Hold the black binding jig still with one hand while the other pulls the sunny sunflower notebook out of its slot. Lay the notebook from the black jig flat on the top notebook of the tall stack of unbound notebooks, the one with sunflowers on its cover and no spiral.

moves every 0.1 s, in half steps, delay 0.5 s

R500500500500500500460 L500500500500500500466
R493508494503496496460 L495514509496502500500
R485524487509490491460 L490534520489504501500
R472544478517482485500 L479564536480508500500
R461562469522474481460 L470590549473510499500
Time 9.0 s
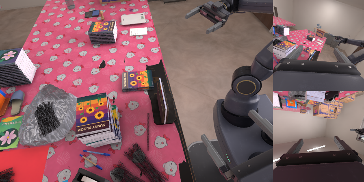C552 R553602414418507444557512419110e643575385 L544592294466507594590475535110e642580238

R454574464526468479469 L467604557471512500500
R453578460526464479500 L468608559471514500500
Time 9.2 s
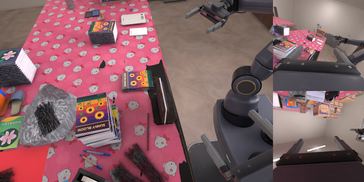C552 R553602414418507444557512419110e643575385 L544592294466507594590475535110e642580238

R453578460524464480500 L471608560472514502500
R455576461520466482500 L470604558475514503500
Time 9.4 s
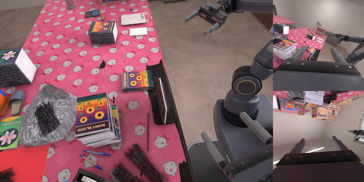C552 R551605412421513440561513422089e642574386 L543597297468512594591477534084e640579239

R458578462521466484500 L472606557478514504500
R461576463517466485500 L473604555479512503500
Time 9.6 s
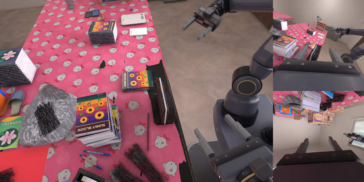C552 R547612409429524434570515430070e638573390 L539607302472521594592480533076e633576241

R460576461517464485500 L475608556479512503500
R460574461516466486500 L475604556482512504500
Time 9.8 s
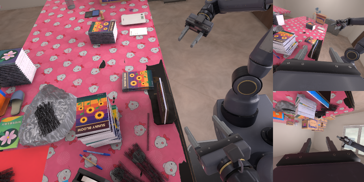C552 R542621405440535428580515441051e631572395 L536619309477531592594484529076e624573245

R462574462515466489500 L476602553485512505500e405518562
R463576460515466489500 L479606554487514506500e404528565
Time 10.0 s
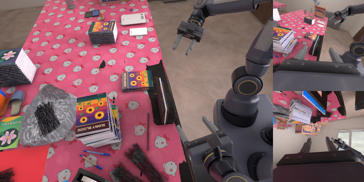C552 R537629401452544424587513453051e622572399 L533630315481538590596487525076e615571250

R466570465514470491500 L480598551487512506500
R469564466512472492500 L483592548489510505500
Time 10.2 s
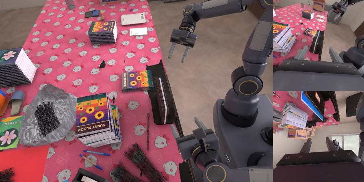C552 R532637397465551422593511466051e613572403 L530641321485545588597490522076e605571255

R476552472508476494500 L487574539492508506500
R484538479506482495500 L490554527495504504500
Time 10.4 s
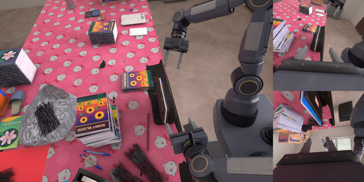C552 R528645393478557421597508478051e603573405 L527653328488550586598493518076e595572261

R491524486505490497500 L495534518497502504500
hold
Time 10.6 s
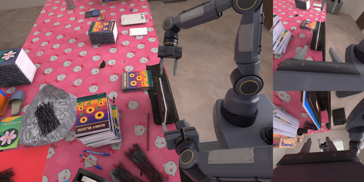C552 R523655388493563422600504494051e588577407 L524666335492555583599496512076e580577271

hold
L503498496500500500500
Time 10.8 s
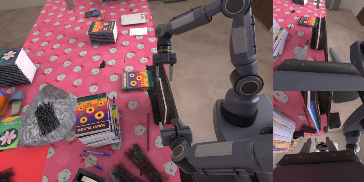C552 R520661385501565424600501503051e580579408 L522675339494557582600499509076e573581275

hold
hold
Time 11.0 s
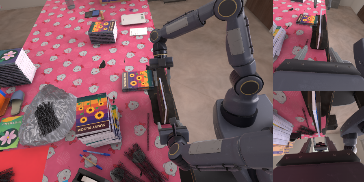C552 R519664384505566425600500507051e578580407 L521678341494558581600500508076e571582276

R501496497
hold
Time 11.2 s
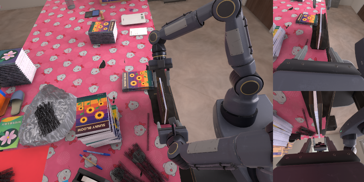C552 R518665384506567426600500508051e577581407 L521679342494558581600500508076e570583277

hold
hold
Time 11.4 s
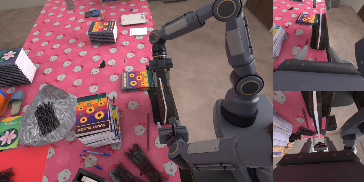C552 R518665384506567426600500507051e577581407 L521679342494558581600500507076e570583277

R505510496 L500514520
R505522491 L500530542
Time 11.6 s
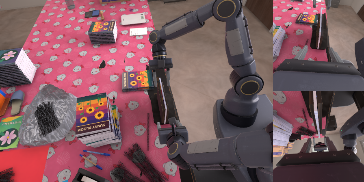C552 R518665384506567426600500507051e577581407 L521679342494558581600500507076e570583277

R504532489 L499546558
R505536487500500500475 L496552568500500500476
R504538485 L496554568e460542552
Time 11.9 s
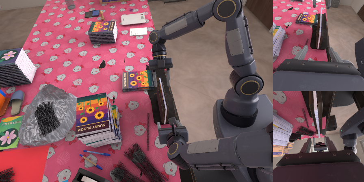C552 R518664384505567426600500507051e577581407 L521679342494558581600500508076e570583277

R504534485 L497552565
R503526488 L499540549
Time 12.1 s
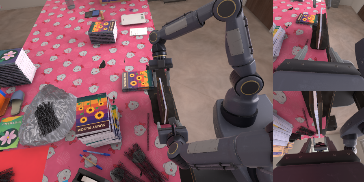C552 R518665383505567426600500507051e577581407 L521680343494558581600500508076e569584278

R503514492 L500524529
R502506495 L501510513
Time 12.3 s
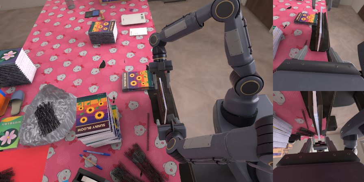C552 R519668382505567426600500507051e575582407 L521685349494558581600500507076e565587282

hold
hold
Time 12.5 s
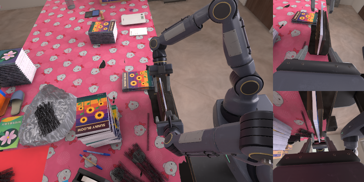C552 R519673381505567426600500507048e573583408 L520691357494558581600500507066e561591287

R502498499500500500475 L501498497500500500460
L501498497500500500460
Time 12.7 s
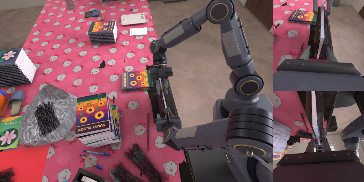C552 R519676380506567426600500507026e571584408 L520697363494558581600500507052e557596292

L502498499500500500460
R503498496
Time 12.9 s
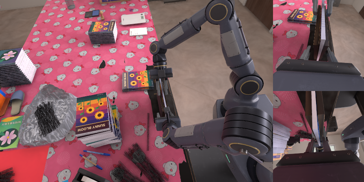C552 R519677379505567426600500507026e571584408 L520697364494558581600500507052e557597292

L502498499501500502460
L502500499501500502468
hold
R502498499
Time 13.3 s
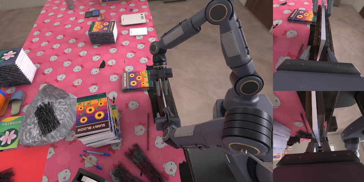C552 R519677379506567426600500507026e571584408 L520698364494558581600500507052e557597292

hold
hold
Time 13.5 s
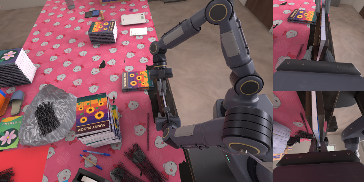C552 R519677379505567426600500507007e571584408 L520697365494559581600500507030e557597292

hold
hold
R502476499
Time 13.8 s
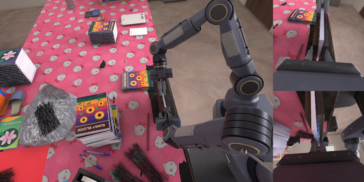C552 R519677379506567426600500507006e571584408 L520697365494558581600500507030e557597292

R502452499
R502424499
R501404497
R502394499
R503392496
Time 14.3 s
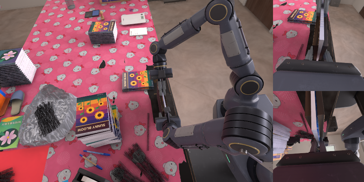C552 R519677379506567426600500507006e572583407 L520697365494558581600500507030e557597292

R503408496
R503432496
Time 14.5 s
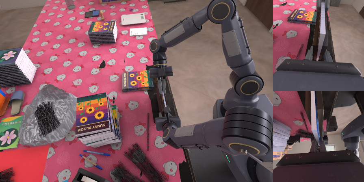C552 R519671379506567426600500507006e576581407 L520697365494558581600500507030e557597292

R502462499
hold
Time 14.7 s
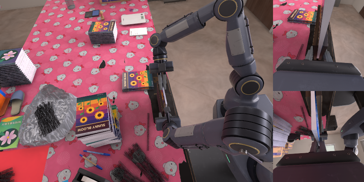C552 R519660379505567426600500507006e581578406 L520697365494558581600500507030e557597292

hold
hold
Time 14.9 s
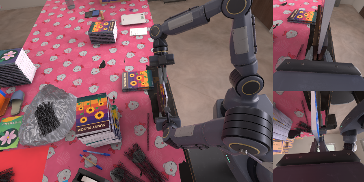C552 R519649379505567426600500507006e586576405 L520697365494558581600500507030e557597292

hold
hold
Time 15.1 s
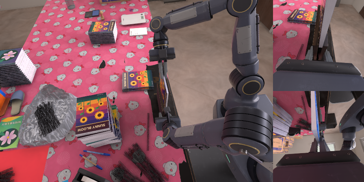C552 R519644379505567426600500507006e587576405 L520698365494558581600500507030e557597292

R503500496
hold
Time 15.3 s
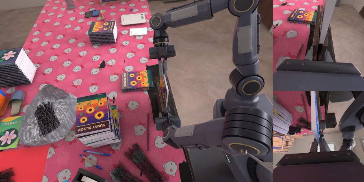C552 R519643379506567426600500507006e587576405 L520698365494558581600500507030e557597292

hold
hold
R487496501497500512500 L502498499500500500539
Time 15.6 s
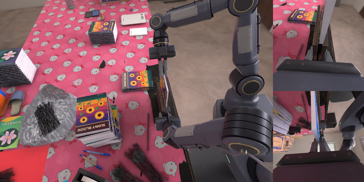C552 R519643379506567426600500507006e587576405 L520698364494558581600500507030e557597292

R469494504493500528500
R448490507489500543500
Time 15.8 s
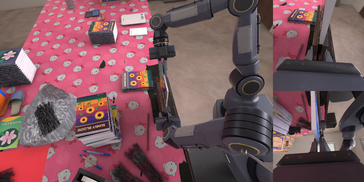C552 R519643379506567426600500507006e587576405 L520698364494558581600500507030e557597292

R435490506486500555500
R428488503484498560500
R429490496484498560500
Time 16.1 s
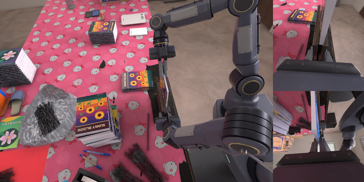C552 R519643379506567426600500507006e587576405 L520698364494558581600500507030e557597292

R429492489485496562500
R431494484487496561500 L502496495
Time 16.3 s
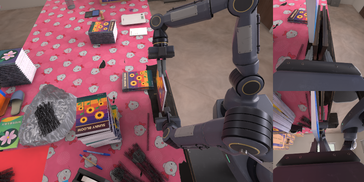C552 R516643380500565424599509507006e587576405 L520698364494558581600500507030e557597292

R429500476489498561500 L503484479
R425508467489498562500 L506468455
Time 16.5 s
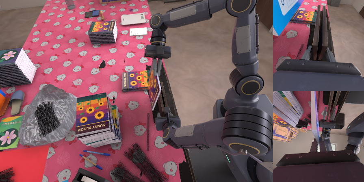C552 R509642380488560421596529507006e586577406 L520697365494558581600500507053e557597292

R418520457489498562500 L508448428
R415532449493500561500 L509436412
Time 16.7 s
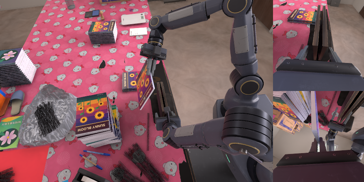C552 R499641380473549417584554505006e582579408 L520697365494558581600500507069e557597292

R417548440495500555500 L509436410
R424556436499502549500 L508442419e547460458
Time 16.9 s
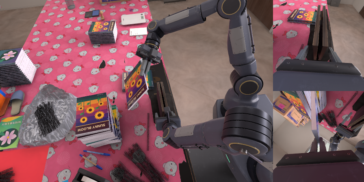C552 R493640379467541415574568504006e580580409 L520697364494558581600500507069e557597292

R431562437500504542500 L507452435
R442558441503506534500 L507464453
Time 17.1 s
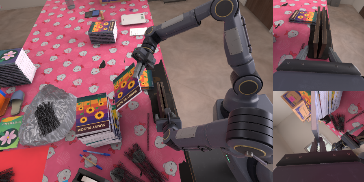C552 R485641376460529413556583502006e574584411 L520694360494558581600500507069e559594289

R457550451502504523500 L503482474
R475534465501504515500 L503494492
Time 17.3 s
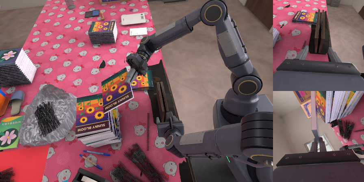C552 R473646370454515412532595499006e561593413 L521686349494558581600500508069e566586280

R489518481
hold
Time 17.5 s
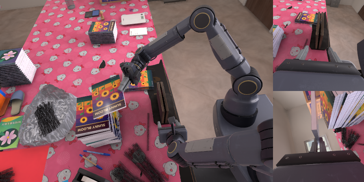C552 R467651365453509412520598499006e557597413 L521682342493558581600500508069e568584278

hold
hold
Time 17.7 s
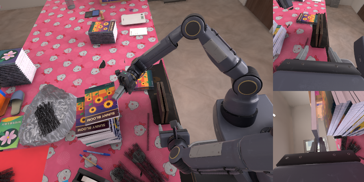C552 R459659358450502414505600500006e548608412 L522677336494558581600500508069e572581274

R502498499501500502500
hold
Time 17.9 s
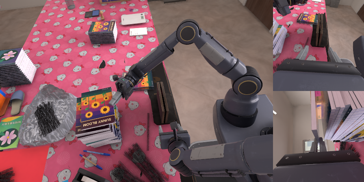C552 R457662355448500414501600500006e545610412 L522677336494558581600500507069e572581274

L504498498
hold
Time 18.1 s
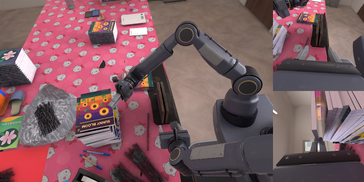C552 R456662355448500414501600500006e545610412 L522677336494558581600500507069e572581274

hold
hold
R503508496
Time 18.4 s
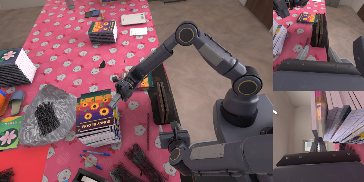C552 R456663355448500414500600500006e545610412 L522677336494558581600500507069e572581274

R504518498
R502518499
R502510499500500500518
R502504499
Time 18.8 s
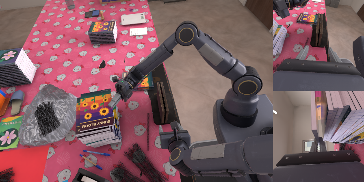C552 R456663355448500414500600500006e545610412 L522677336494558581600500507069e572581274

hold
R502498499
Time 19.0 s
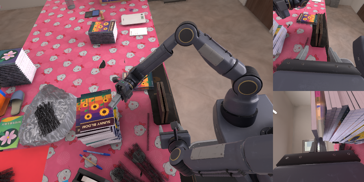C552 R456664354448500414500600500006e545611412 L522677336494558581600500507069e572581274

hold
hold
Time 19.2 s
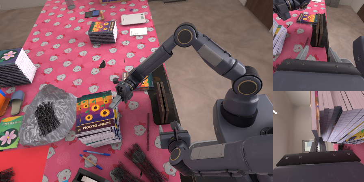C552 R456666355448500414500600500006e544612412 L522677336494558581600500507069e572581274

hold
hold
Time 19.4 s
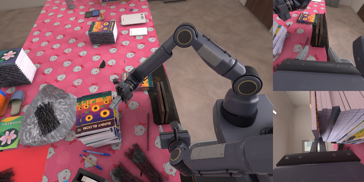C552 R456666355448500414500600500013e544613412 L522677336494558581600500507069e572581274

R529498504
R553494509
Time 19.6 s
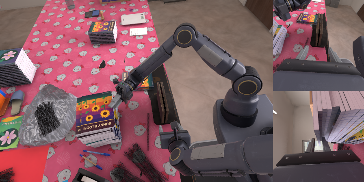C552 R456666355448500414500600500024e544613412 L522677336494558581600500507069e572581274

R544480508
R517472503
R483480497e493498486 L501498497
R458492491
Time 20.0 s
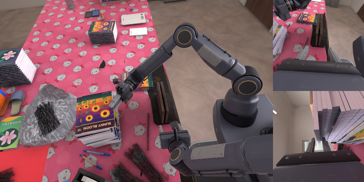C552 R456666355448500414500600500024e544613412 L522677336494558581600500507069e572581274

R457498489
R468498493
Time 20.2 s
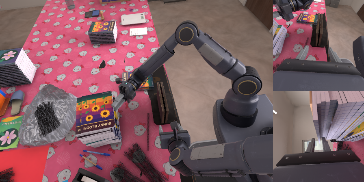C552 R462666356448500415500600500024e547610414 L522677336494558581600500507069e572581274

R485496496
hold
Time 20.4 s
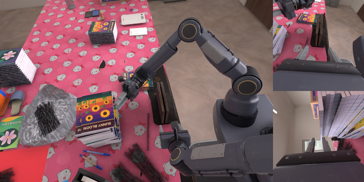C552 R464663356448500415500600500024e549608414 L522677336494558581600500507069e572581274

R502498499
hold
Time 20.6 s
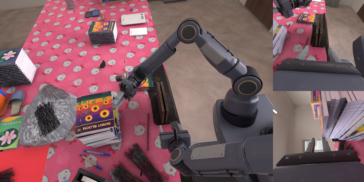C552 R459663355448500414500600500024e547609412 L522677336494558581600500507069e572581274

R506498499
R523490502
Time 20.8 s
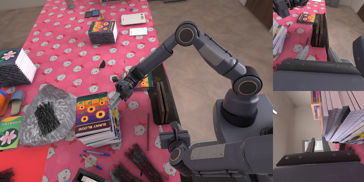C552 R456663355448500414500600500024e545611411 L522677336494558581600500507069e572581274

R544478508500500500526
R565458512
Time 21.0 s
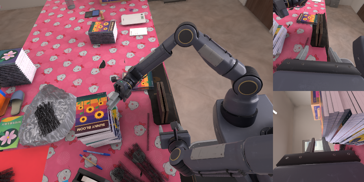C552 R455663355448500414500600500024e545611411 L522677336494558581600500507069e572581274

R579440514500500500540
R575432514501498502540
R567430511501498502529
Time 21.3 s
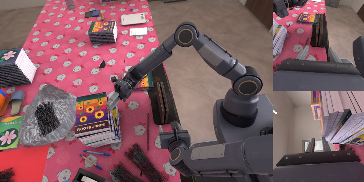C552 R455662355448500414500600500024e546610411 L522677336494558581600500507069e572581274

R545446506
R528462502
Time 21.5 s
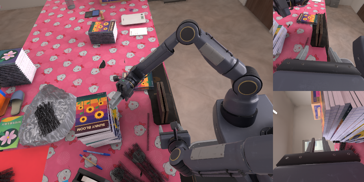C552 R459661356448500414500600500024e547608412 L522677336494558581600500507069e572581274

R513480500
hold
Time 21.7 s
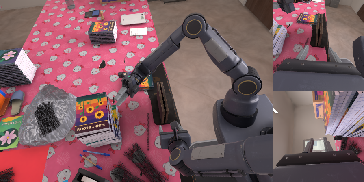C552 R467655357448500415501600500041e554601414 L522677336494558581600500507069e572581274

hold
hold
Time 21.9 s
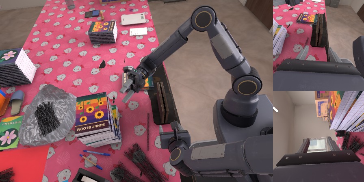C552 R475646359448500414500600500070e564592414 L522677336494558581600500507069e572581274

hold
hold
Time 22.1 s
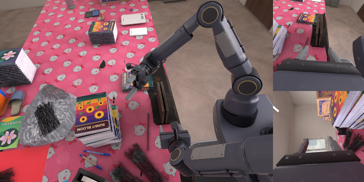C552 R477644359448500414500600500070e565591414 L522677336494558581600500507069e572581274

hold
hold
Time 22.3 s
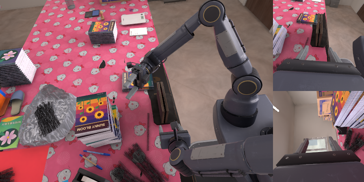C552 R477643359448500414500600500070e566590414 L522677336494558581600500507069e572581274

hold
R502498499
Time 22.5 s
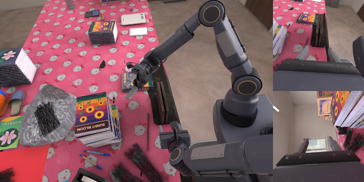C552 R477643359449500414500600500070e566590414 L522677336494558581600500507069e572581274

hold
hold
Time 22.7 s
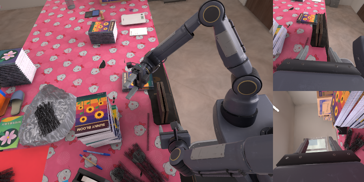C552 R477643359449500414500600500070e566590414 L522677336494558581600500507069e572581274

hold
hold
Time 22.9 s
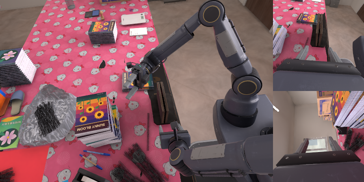C552 R477643359449500414500600500070e566590414 L522677336494558581600500507069e572581274

done
